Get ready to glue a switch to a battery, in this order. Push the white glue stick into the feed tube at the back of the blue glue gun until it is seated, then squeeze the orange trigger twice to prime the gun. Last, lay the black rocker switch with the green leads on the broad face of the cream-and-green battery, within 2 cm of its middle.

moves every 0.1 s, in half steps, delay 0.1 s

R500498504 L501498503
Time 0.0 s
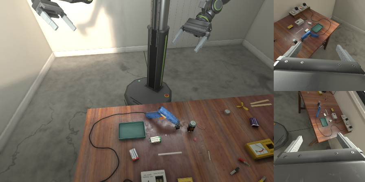C545 R420563409563564456480459411110e422547495 L550585403441558444434505575110e634519474

hold
L500500500502498501500
L502502494503494503500
L504504489505490504500
R499498502 L505506482509488505500
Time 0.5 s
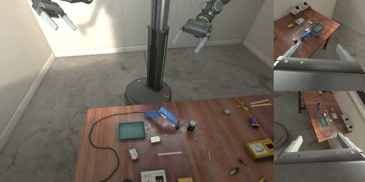C545 R420563410563564456480459411110e422547495 L550586402442558444432502573110e633519473

L506510474510484508500
L508512469511480511500
L507512464515476512500
L509514461516472515500
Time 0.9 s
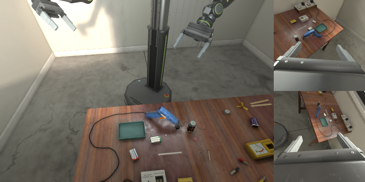C545 R420563409563564456480459411110e422547494 L551588396444559442424493565110e632522471

L509516454517468517500
L511516449519464518500
L511516444520460521500
L510516440520458525500
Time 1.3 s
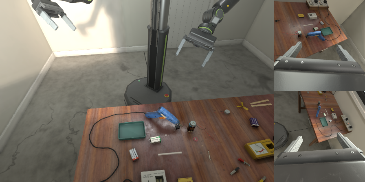C545 R420563409563564456480459411110e422547495 L554592384453561437412473539110e629527465

L512514436522456528500
L511512431523452530500
L510510429522448532500
L511508427522444536500
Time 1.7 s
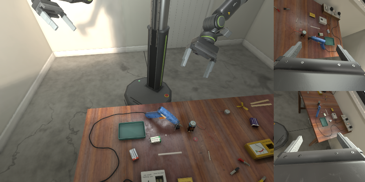C545 R420563409563564456480459411110e422547495 L556596369462563432414449501110e624533457

L512506425521442540500
L510504424520440542500
L508502424520438542500
L506498423521434546500
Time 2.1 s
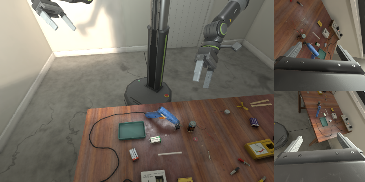C545 R420563409563564456480459411110e422547495 L558598351474565429443430457110e617539447

L507494426520432548500
L506494427519430550500
L508492428519428550500
L511490433519424550500
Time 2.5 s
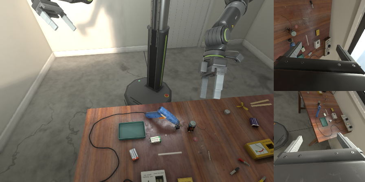C545 R420563409563564456480459411110e422547495 L560597334486569429501428430110e608542435

L511488438520420553500
L507488443519420552500
L505484448519420550500
L502482456519418550500
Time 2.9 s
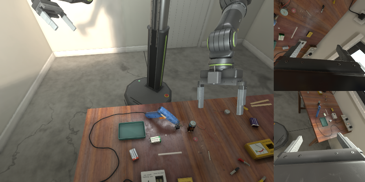C545 R420563409563564456480459411110e422547495 L562596319499577436566453442110e598542421

L497478463517418550500
L490474470518420548500
L486472475519422546500
L482470480518422543500
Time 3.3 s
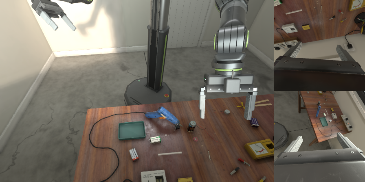C545 R420563409563564456480459411110e422547495 L560591311504586449599490492110e587538409

L479468488518424541500
L475466493519428539500
L472464496521430536500
L468462499519432533500
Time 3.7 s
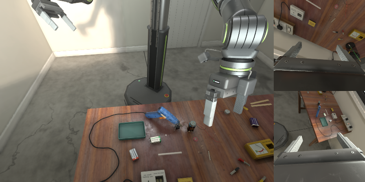C545 R420563409563564456480459411110e422547495 L556585307501593464586517548110e577532399

L467462502520438531500
L467462507522442528500
L469460509520446525500
L469460509519450522500
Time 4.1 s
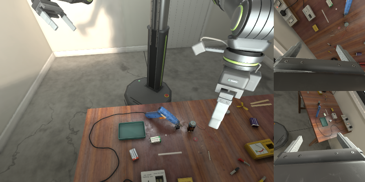C545 R420563409563564456480459411110e422547495 L548577307492597479550522584110e569524392

L472462511521454519500
L472464513520460516500
L473468513518464515500
L478470513515470512500
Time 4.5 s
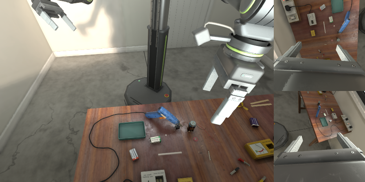C545 R420563409563564456480459411110e422547495 L542570308484598490516513598110e564517387

L480472512514474509500
L482476513512478509500
L487480512510484508500
L492484510507488505500
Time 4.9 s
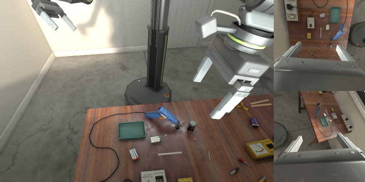C545 R420563409563564456480459411110e422547495 L537565309478597496496503600110e560513385

L493488508503492503500
L496494509
L501496509500500500500
hold
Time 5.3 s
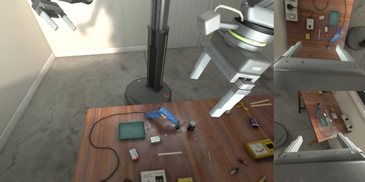C545 R420563409563564456480459411110e422547495 L536563310476597498492500600110e560511385

hold
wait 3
R500502504 L499500508
R500510504e498506495 L499508508e485502494
R500518504e498516495 L500516506e485510494
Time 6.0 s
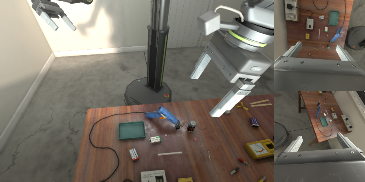C545 R420563409563564456480459411110e422547495 L536564310476597498492500600110e560511385

R500524504e496522494 L500522506e487518495
R499530502e496528494 L500530506e489526496
R499538502e498534495 L500536506e489532496
R500544504e498538495 L499542508e486534497
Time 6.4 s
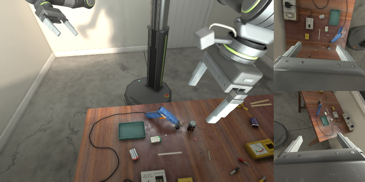C545 R420569409563564456480459411110e422553495 L536569310476597498492500600110e559517384

R500548504e500536496 L499546508e484534496
R500546504e500536496 L501544509e486532497
R500538504e498534495 L502536507e487530495
R500536504e498534495 L500534506e487530495
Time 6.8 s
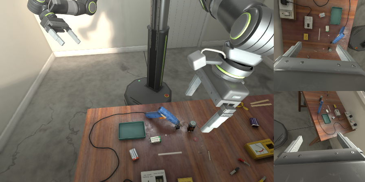C545 R420581409563564456480459411110e422562495 L536581310476597498492500600110e559526384

R500534504e496534494 L500532506e489530496
R501536503e496534494 L500534506e489532496
R499538502e498534495 L502538507e489534496
R500538504e498534495 L499536508e489532496
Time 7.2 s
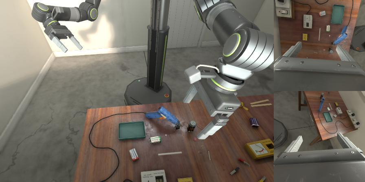C545 R420589409563564456480459411110e422571495 L536590310476597498492500600110e559535384

R500534504e498532495 L499534508e489530496
R500534504e498532495 L500532506e489530496
R501536503e496534494 L502534507e489530496
R499536502e496534494 L502534507e489532496
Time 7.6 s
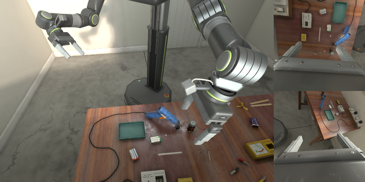C545 R420598409563564456480459411110e422579495 L536598310476597498492500600110e559543384

R499538502e498534495 L500538506e489534496
R500540504e497536497 L500536506e489534496
R500538504e498536495 L499534508e489532496
R500538504e498534495 L500536506e489532496
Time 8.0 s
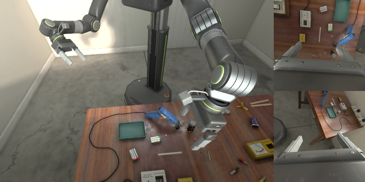C545 R420607409563564456480459411110e422588495 L536607310476597498492500600110e559552384

R500538504e498534495 L500538506e489532496
R501536503e498534495 L500534506e489532496
R499538502e498534495 L500536506e489532496
R499536502e498534495 L500534506e491532496
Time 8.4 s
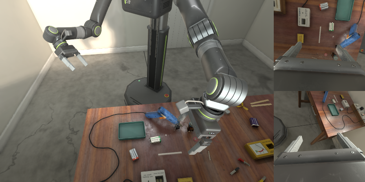C545 R420615409563564456480459411110e422597495 L536616310476597498492500600110e559561384

R500536504e497534497 L499536508e491534496
R500534504e498534495 L502534507e491532496
R500538504e498536495 L502536507e489532496
R499538502e498534495 L500534506e489532496
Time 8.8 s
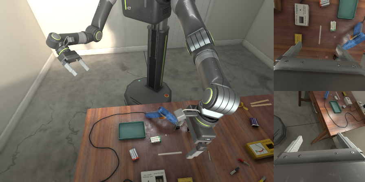C545 R420624409563564456480459411110e422606495 L537624310476597498492500600110e559570384

R499538502e498534495 L500536506e489532496
R501536503e498534495 L500536506e489532496
R500534504e498534495 L500534506e491532496
R500536504e497534497 L500534506e491532496
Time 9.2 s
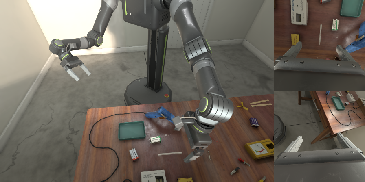C545 R420632409563564456480459411110e422614495 L536633310476597498492500600110e559578384

R499536504e498534495 L500532506e491532496
R499532502e498534495 L500530506e491532496
R501526503e496534494 L500526506e493530497
R501520503e496526494 L500518506e493522497
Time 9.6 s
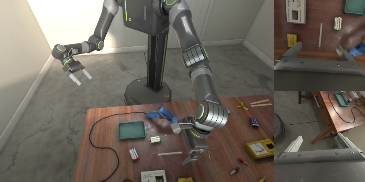C545 R420640409563564456480459411110e422623495 L536641310476597498492500600110e559587384

R499512502e498512495 L502510507e491512496
Re498502495 Le490502498
hold
L500498504
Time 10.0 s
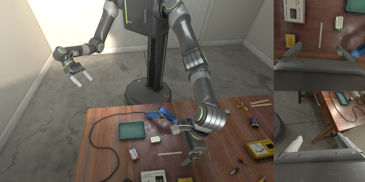C545 R420643409563564456480459411110e422627495 L536643310476597498492500600110e559591384

hold
hold
L497512507500500500460
L495524509500500500460
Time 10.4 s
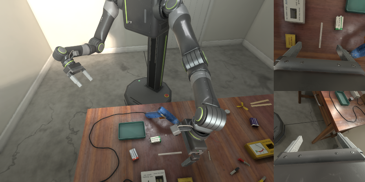C545 R420643409563564456480459411110e422627495 L536643310476597498492500600110e559591384

L495530509500500500460
L495530509
L495530509500500500460
L496528509500500500460
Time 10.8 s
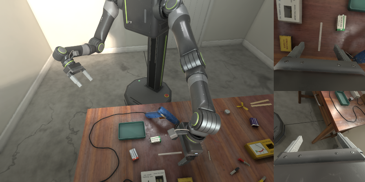C545 R420643409563564456480459411110e422627495 L535651310476597498492500600086e557593385

L495524507500500500460
L496522505500500500460
L497510507498500499471
hold
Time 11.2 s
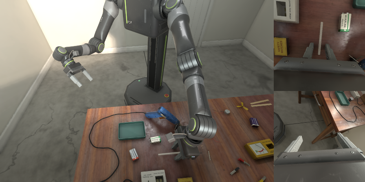C545 R420643409563564456480459411110e422627495 L534656310476597499492499600029e553592384

L501500509500500500478
hold
hold
hold
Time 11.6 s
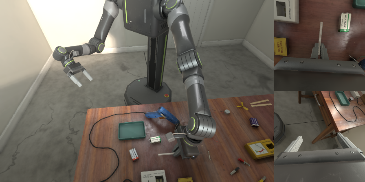C545 R420643409563564456480459411110e422627495 L534656310476597498492500600006e554592384

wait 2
L495474509496510499500
L487452512492522499500
L484452513490530498500
L482466513490534498500
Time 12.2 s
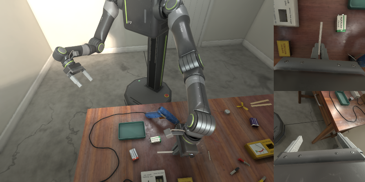C545 R420643409563564456480459411110e422627495 L533651311476597497500503600006e557595386

L479476511490536498500
L477478509488536498500
L479478509488536498500
L480478512490536498500
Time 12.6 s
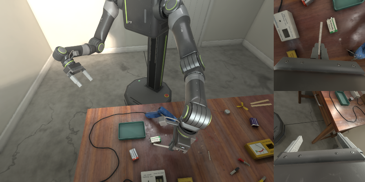C545 R420643409563564456480459411110e422627495 L528646312477597495527511596006e559597387

L480480512490536498500
L479480509488536498500
L479480509488536498500
L479478509488534498500
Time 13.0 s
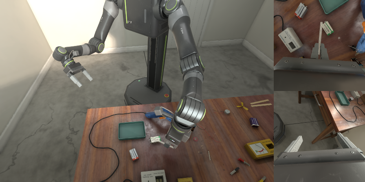C545 R420643409563564456480459411110e422627495 L524642314478597493552518583006e559598387

L481478510488534498500
L481478510490536498500
L480480512490536498500
L480480512488536498500
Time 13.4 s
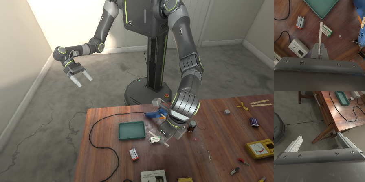C545 R420643409563564456480459411110e422627495 L520638315477597491573523564006e558599387

L482482513489536496500
L482480514489534496500
L481480516488534498500
L483484517488536498500
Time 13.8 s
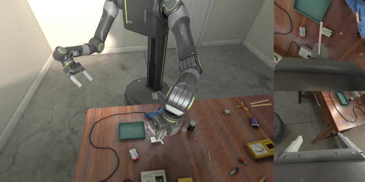C545 R420643409563564456480459411110e422627495 L515634317477597489588525540006e558600388

L483484517491536496500
L485484518491536496500
L485484518489536496500
L487486518489532496500
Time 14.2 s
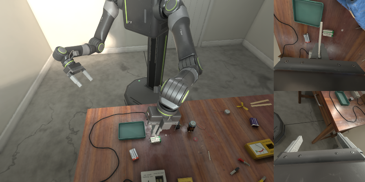C545 R420643409563564456480459411110e422627495 L512630320476596488596525512006e558601388

L491490512494520498500
hold
hold
hold
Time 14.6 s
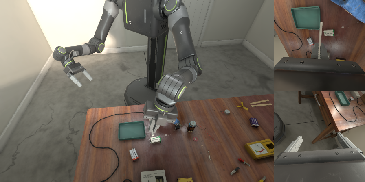C545 R420643409563564456480459411110e422627495 L510629322476596487597523495006e558602389

L500496504
hold
L497494507496508499500
L491490514491522496500
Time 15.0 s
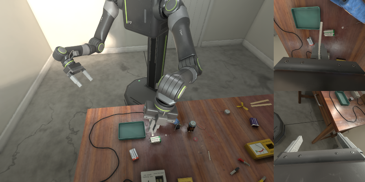C545 R420643409563564456480459411110e422627495 L510629323476596487597523495006e558602389

L488488521489532496500
L486486525489536496500
L486486525489536496500
L488488525489536496500
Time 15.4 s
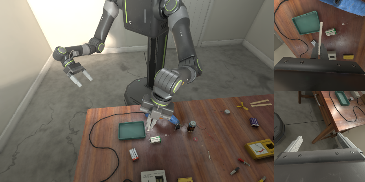C545 R420643409563564456480459411110e422627495 L507626326476596484593519470006e559604390

L488488525489536496500
L490488526490536494500
L489490528490536494500
L489492528490534494500
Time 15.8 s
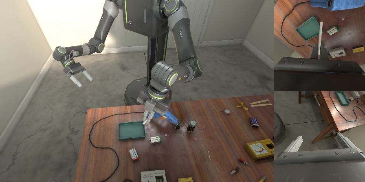C545 R420643409563564456480459411110e422627495 L504624332475595483582511444006e559606391

L491490529489534496500
L491490529489536496500
L493490529490536494500
L493492529490534494500
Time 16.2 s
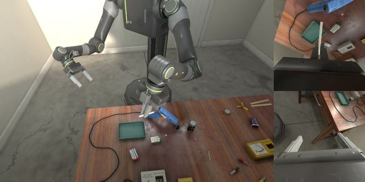C545 R420643409563564456480459411110e422627495 L502623337474595482564503423006e561608392

L491492529488534493500
L493492529488536493500
L495494530490536494500
L497494531490534494500
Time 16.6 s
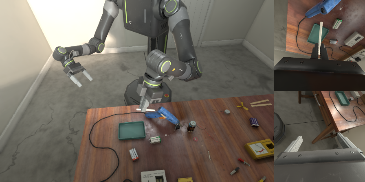C545 R420643409563564456480459411110e422627495 L501621343474595480541492409006e561610393

L497494531489534496500
L499496530489534496500
L504498529488536493500
L505500532488536493500
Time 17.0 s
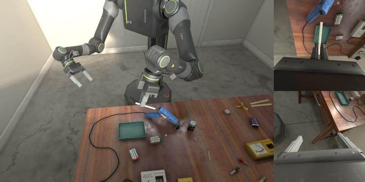C545 R420643409563564456480459411110e422627495 L500621349473594479515483403006e564612395

L509502533488534493500
L511502532488534493500
L513502533488534491500
L513504533490534492500
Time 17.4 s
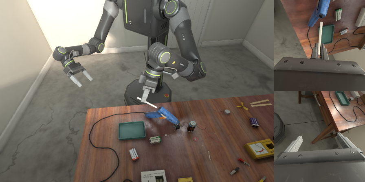C545 R420643409563564456480459411110e422627495 L502622356472593477488473404006e568613397

L510504525491526495500
L504500512494512498500
hold
hold
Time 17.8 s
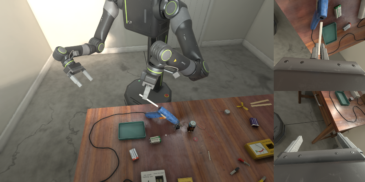C545 R420643409563564456480459411110e422627495 L504623360472593477472469409006e572614399

hold
hold
L500496504
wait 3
L506500500500502500500
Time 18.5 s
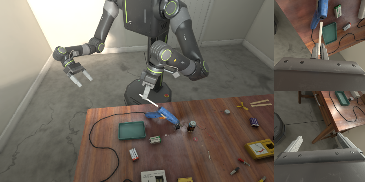C545 R420643409563564456480459411110e422627495 L504622360472593477472469409006e572614399

L510504495
L510506495
L509504499
L506502500
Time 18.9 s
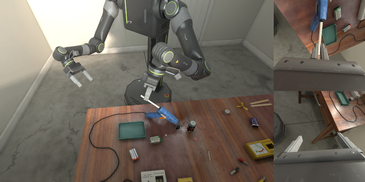C545 R420643409563564456480459411110e422627495 L506624359471593477472469409006e575614399

L506502500
L506502500
L506502500
L507498498502500505500
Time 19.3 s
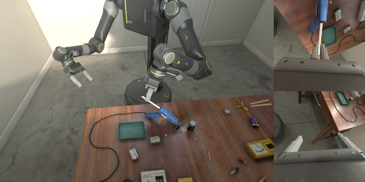C545 R420643409563564456480459411110e422627495 L507625358471593477471469409006e577613400

L507494498503500510500
L506494500505500510500
L506494500505500510500
L506492500505502510500
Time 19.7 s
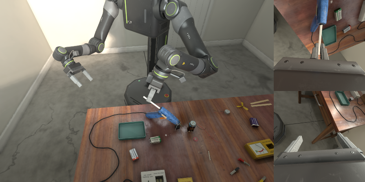C545 R420643409563564456480459411110e422627495 L508624358466592480473470408006e582610400

L506492500505500510500
L504496501503500508500
hold
hold
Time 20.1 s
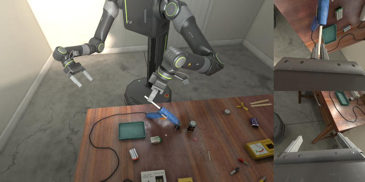C545 R420643409563564456480459411110e422627495 L509623357460590483475471408006e588606401

hold
L515508495
L528518487500498500500
L535522486
L533520487498498499500
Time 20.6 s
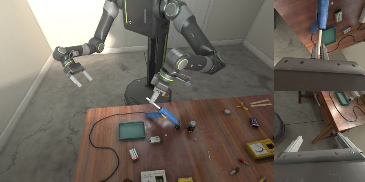C545 R420643409563564456480459411110e422627495 L512626355460590483475471407006e591605402

L523512491
L512506496
L509504499
L509504499
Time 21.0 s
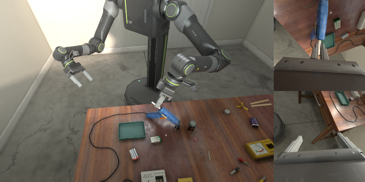C545 R420643409563564456480459411110e422627495 L518629353460590482476471407006e596603404

hold
hold
L499498504
L496496505
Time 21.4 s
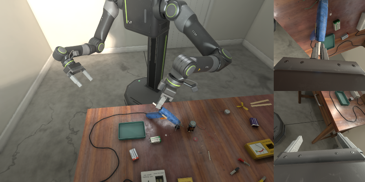C545 R420643409563564456480459411110e422627495 L519630352460590482476471407006e597603404

L491494507
L491494507
L493496506
R500498504
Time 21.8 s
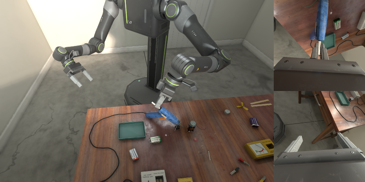C545 R420643409563564456480459411110e422627495 L517629353460590482476471407006e595604404

hold
hold
L501496503500500500520
hold
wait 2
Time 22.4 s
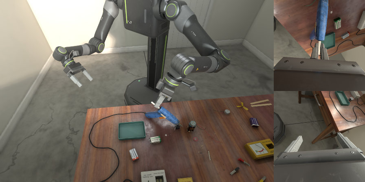C545 R420643410563564456480459411110e422627495 L517629353460590482476471407006e595604404

hold
hold
hold
hold
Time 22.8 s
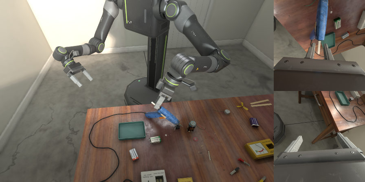C545 R420643410563564456480459411110e422627495 L517629353460590482476471407026e595604404

L505476508500500500510
L509458514498502499514
L504466517485508499500
L495486518475514499504
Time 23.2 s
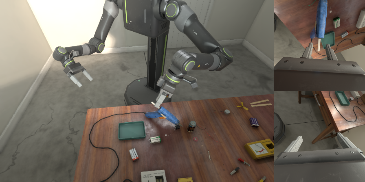C545 R420643409563564456480459411110e422627495 L518625354460590482475471408040e597600403

L492496516471516497500
L492496514469516497504
L496498516469516497500
L501502515469516497503
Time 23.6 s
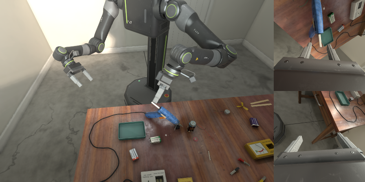C545 R420643410563564456480459411110e422627495 L516623357459585468465453419048e602599406

L507506515469518497500
L511510515471518497503
L518516513471516497500
L523520513469516497500
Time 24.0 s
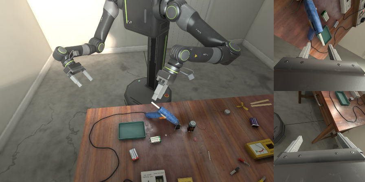C545 R420643410563564456480459411110e422627495 L517624360457579456455439435054e609597411

L525524512469516497500
L527526513469516497504
L524526509470518499500
L518526505470518499500
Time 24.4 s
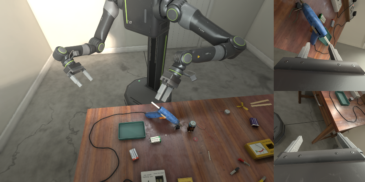C545 R420643410563564456480459411110e422627495 L523630362452567443446426460058e618595420

L513526499469516497500
L508524495469516497500
L503522493469516497500
L501524492471516497500
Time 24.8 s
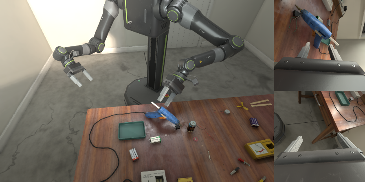C545 R420643410563564456480459411110e422627495 L526636362445555437441421482058e621601430

L499524491471516497500
L498522493471514497500
L499512497482508497500
hold
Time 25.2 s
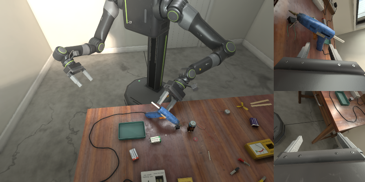C545 R420643410563564456480459411110e422627495 L526642360437540433439422511058e619612439

L499496502
hold
L498498499
L487504489499502502500
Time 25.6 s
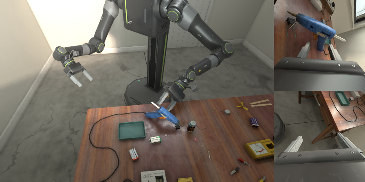C545 R420643410563564456480459411110e422627495 L525643359437539433438422513058e619613439

L476512478
L473514475
L474512477
L479508483
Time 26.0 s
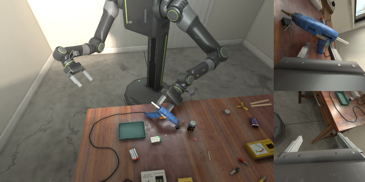C545 R420643410563564456480459411110e422627495 L522645356436538433439422514058e613619438

L483504487
L490502492
L496498499
hold
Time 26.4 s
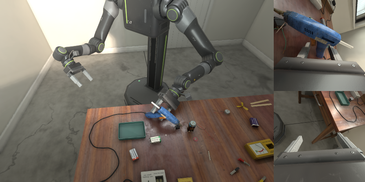C545 R420643410563564456480459411110e422627495 L517647351436538433439422514058e607624437

L500496504500500500487
hold
L501498503
hold
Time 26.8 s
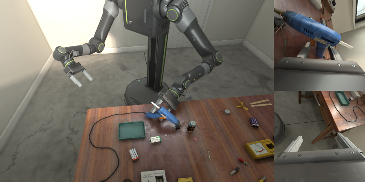C545 R420643410563564456480459411110e422627495 L517647351436538433439422514058e607624437

hold
hold
hold
hold
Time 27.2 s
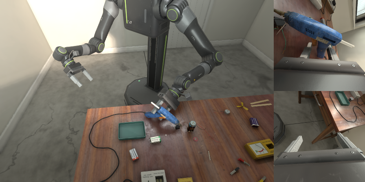C545 R420643410563564456480459411110e422627495 L517647351436538433439422514047e608624437

L499478502
L497462503500502500500
L485464501500514500500
L472478496500526500500
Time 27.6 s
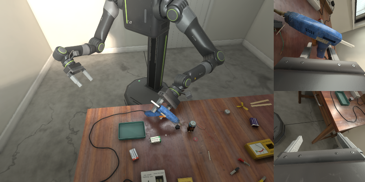C545 R420643409563564456480459411110e422627495 L517643351436538434439422514047e609621435

L462490492500532500500
L462500494500532500500
L470514501497522501500
L480524507497512501500
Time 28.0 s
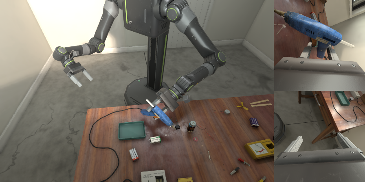C545 R420643409563564456480459411110e422627495 L510641349423539449443422526047e606620428

L491516507
L499504504
hold
hold
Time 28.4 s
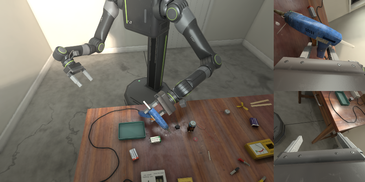C545 R420643410563564456480459411110e422627495 L507645350420538453445422530047e602624428

L500496504500500500490
L500496504500500500490
L499496502500500500490
hold
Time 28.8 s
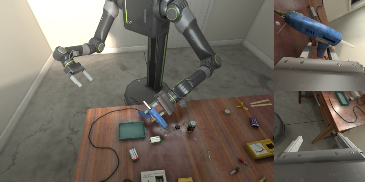C545 R420643410563564456480459411110e422627495 L507645350420538453445422530047e603624428

L499498502498500499490
L500498504498500499490
L500496504500500500490
L501496503500500500490
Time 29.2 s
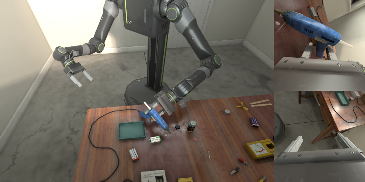C545 R420643409563564456480459411110e422627495 L507645350420538453445422530041e602624428

L499496502500500500490
L499496502500500500490
L499498502498500499490
L501498503
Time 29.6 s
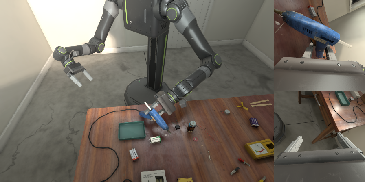C545 R420643409563564456480459411110e422627495 L507645350420538453445422529037e602624428

hold
hold
hold
hold
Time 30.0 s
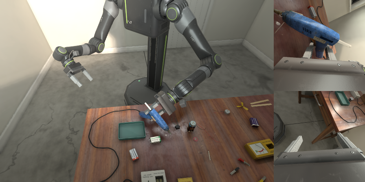C545 R420643409563564456480459411110e422627495 L507645350420538453445422530036e602624428

hold
hold
hold
L504502501
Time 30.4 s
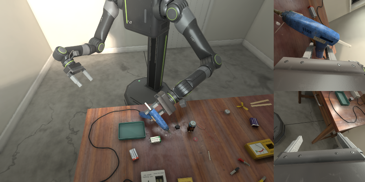C545 R420643409563564456480459411110e422627495 L507645350420538453445422530036e602624428

L507506498500500500510
L504504500500500500509
hold
hold
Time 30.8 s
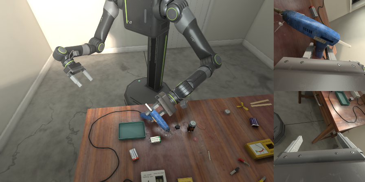C545 R420643410563564456480459411110e422627495 L508646349420538453445422530036e603624428

hold
hold
hold
hold
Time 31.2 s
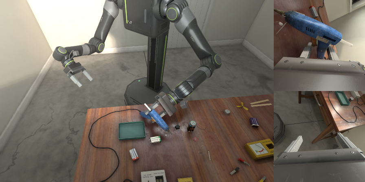C545 R420643410563564456480459411110e422627495 L508647349420538453445422530047e602624428

L496492505
L493488506500500500490
L496490505500500500490
L499494504500500500490
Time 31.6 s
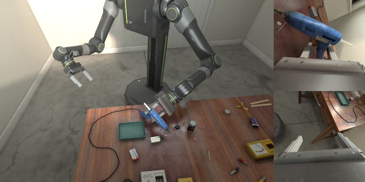C545 R420643409563564456480459411110e422627495 L508646350420538453445422530043e602624428

L500496504500500500490
L500496504500500500490
L499496502498500499490
L499498502497500501490
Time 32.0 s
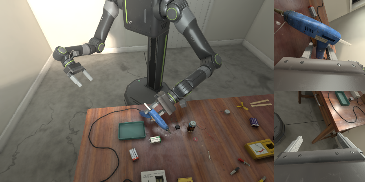C545 R420643409563564456480459411110e422627495 L507645350420539453445422529040e603623428

L499498502499500502490
L501496503500500500490
L501496503500500500490
hold
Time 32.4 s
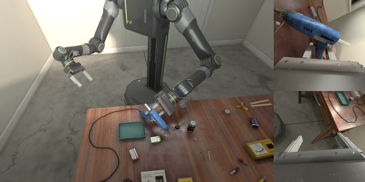C545 R420643409563564456480459411110e422627495 L507645350420538453445422530037e602624428

hold
hold
hold
L504502501
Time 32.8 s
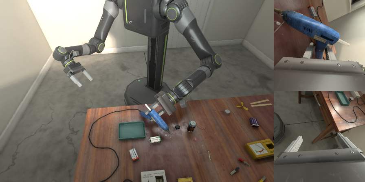C545 R420643410563564456480459411110e422627495 L507645350420538453445422530036e602624428

L506506500498500499524
hold
L502500501
hold
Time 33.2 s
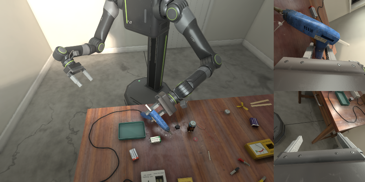C545 R420643410563564456480459411110e422627495 L508646349420538453446422530035e603624429

hold
hold
hold
hold
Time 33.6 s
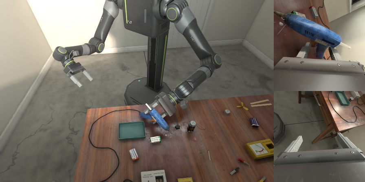C545 R420643409563564456480459411110e422627495 L508647349420538453445422530060e602624429

hold
L515492512
L533484521
L549478529
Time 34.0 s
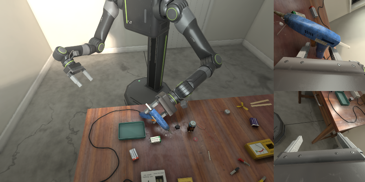C545 R420643409563564456480459411110e422627495 L509646350420538453445422530060e604623429

L550474532503500499494
L530484527509502486500
L509498516516502474489
L500504506520500469500
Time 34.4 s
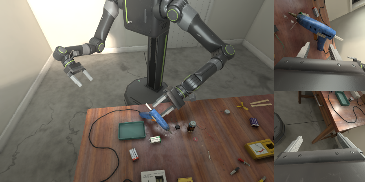C545 R420642410563564456480459411110e422627495 L519642356422543455442423528060e616610429

L502504505520500469485
L513502505518498469500
L522500500518492469497
L528500494517488468500
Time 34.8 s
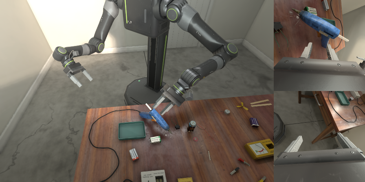C545 R420643409563564456480459411110e422627495 L520644357435566463425436517045e614605422

L531500491515486467500
L537498488514484469500
L540498485513480471497
L541496482511478472500
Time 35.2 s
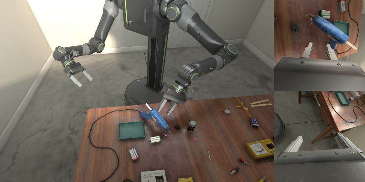C545 R420643409563564456480459411110e422627495 L527644354457584466411454501042e610603416

L538494478509478471500
L535492475509476471500
L534490472508474473500
L535488471506472474500
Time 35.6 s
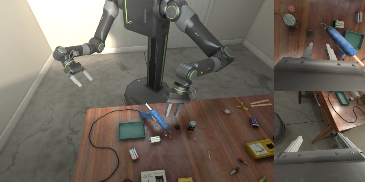C545 R420643410563564456480459411110e422627495 L535643349482593468405475482039e602606411

L532488474504474478500
L518490486501484485500
hold
hold
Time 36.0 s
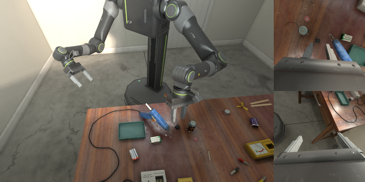C545 R420643409563564456480459411110e422627495 L541641343502595470407491465039e594609406

L506536496500498500495
L511570489500496500500
L508566490
L504542495
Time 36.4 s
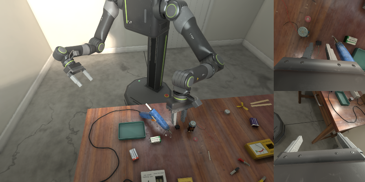C545 R420643410563564456480459411110e422627495 L543649342503595470408491463038e592613408

L500520500
hold
hold
L501496503500500500481
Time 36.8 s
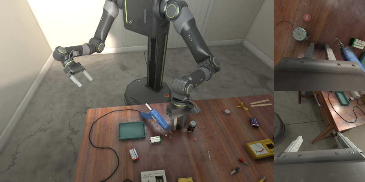C545 R420643410563564456480459411110e422627495 L543655340503595470408491463034e591617410

hold
hold
hold
hold
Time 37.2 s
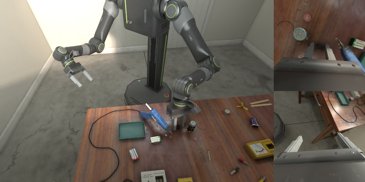C545 R420643410563564456480459411110e422627495 L543655340503595470408491463033e591616410

hold
hold
hold
L494460487500498500500
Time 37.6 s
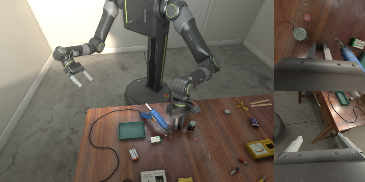C545 R420643410563564456480459411110e422627495 L543655341503595470408491463020e591616410

L489420468
L481410448501496498500
L476420435501494498500
L464432431499492497500
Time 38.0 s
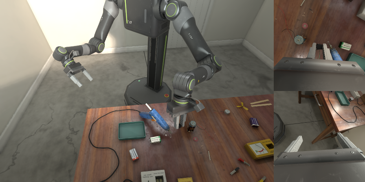C545 R420643410563564456480459411110e422627495 L541642334504596471408492461020e586610402

L451446432499492497500
L431476446499492497500
L417504466498490499500
L421522510499488497500
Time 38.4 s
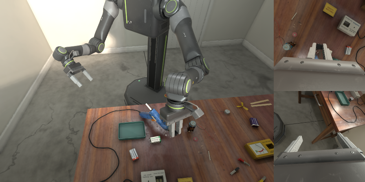C545 R420643409563564456480459411110e422627495 L530632319507596472411493456020e564605391

L435526546499488497500
L465518540
L489504517500498500500
L500500504
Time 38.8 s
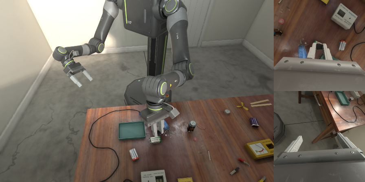C545 R420643410563564456480459411110e422627495 L516636323510595472414494449020e552611393

hold
hold
hold
L498538506
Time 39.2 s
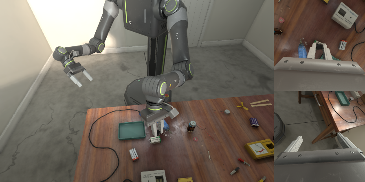C545 R420643409563564456480459411110e422627495 L516637323510596472414494449020e552611393

L496576509
L497568507
L499536504500500500516
L500512504
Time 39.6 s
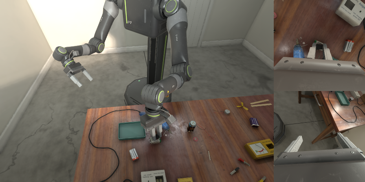C545 R420643409563564456480459411110e422627495 L516649324510596472414494449020e551616397

L500502504
hold
hold
hold
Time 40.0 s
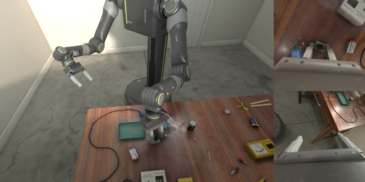C545 R420643410563564456480459411110e422627495 L516651324510596473414495449036e551617397

hold
hold
L500474504
L500450504497500501500
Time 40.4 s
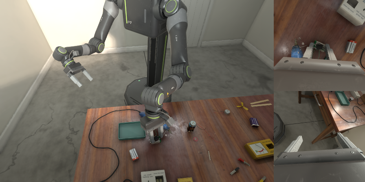C545 R420643409563564456480459411110e422627495 L516651324510596473414495449036e551617397

L502432507490500503500
L503424510483500504500
L504420512481500505500
L504424512483498504500
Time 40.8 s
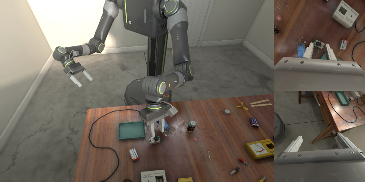C545 R420643409563564456480459411110e422627495 L516637325508594466414489450036e555615396

L501452509490498503500
L499482504496500500500
hold
hold
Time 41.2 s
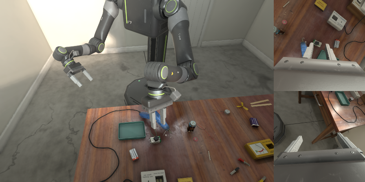C545 R420643410563564456480459411110e422627495 L517627326507591458415483450036e558613395

hold
hold
hold
hold
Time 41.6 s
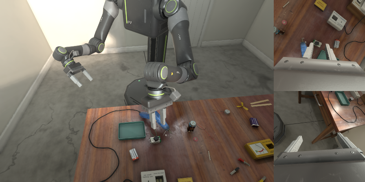C545 R420643409563564456480459411110e422627495 L516627326507591458415483450036e558613395

hold
hold
hold
hold
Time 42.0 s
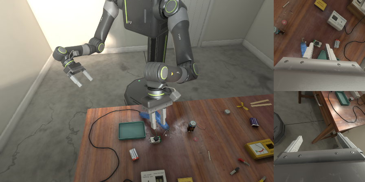C545 R420643409563564456480459411110e422627495 L516627326507591458415483450036e558613395

hold
hold
hold
hold
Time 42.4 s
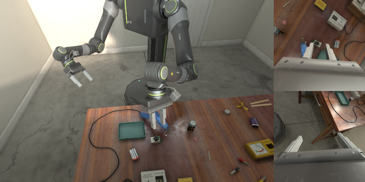C545 R420643410563564456480459411110e422627495 L516627326507591458415483450036e558613395

hold
hold
hold
hold
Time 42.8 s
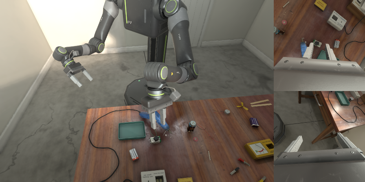C545 R420643410563564456480459411110e422627495 L516627326507591458415483450036e558613395

done
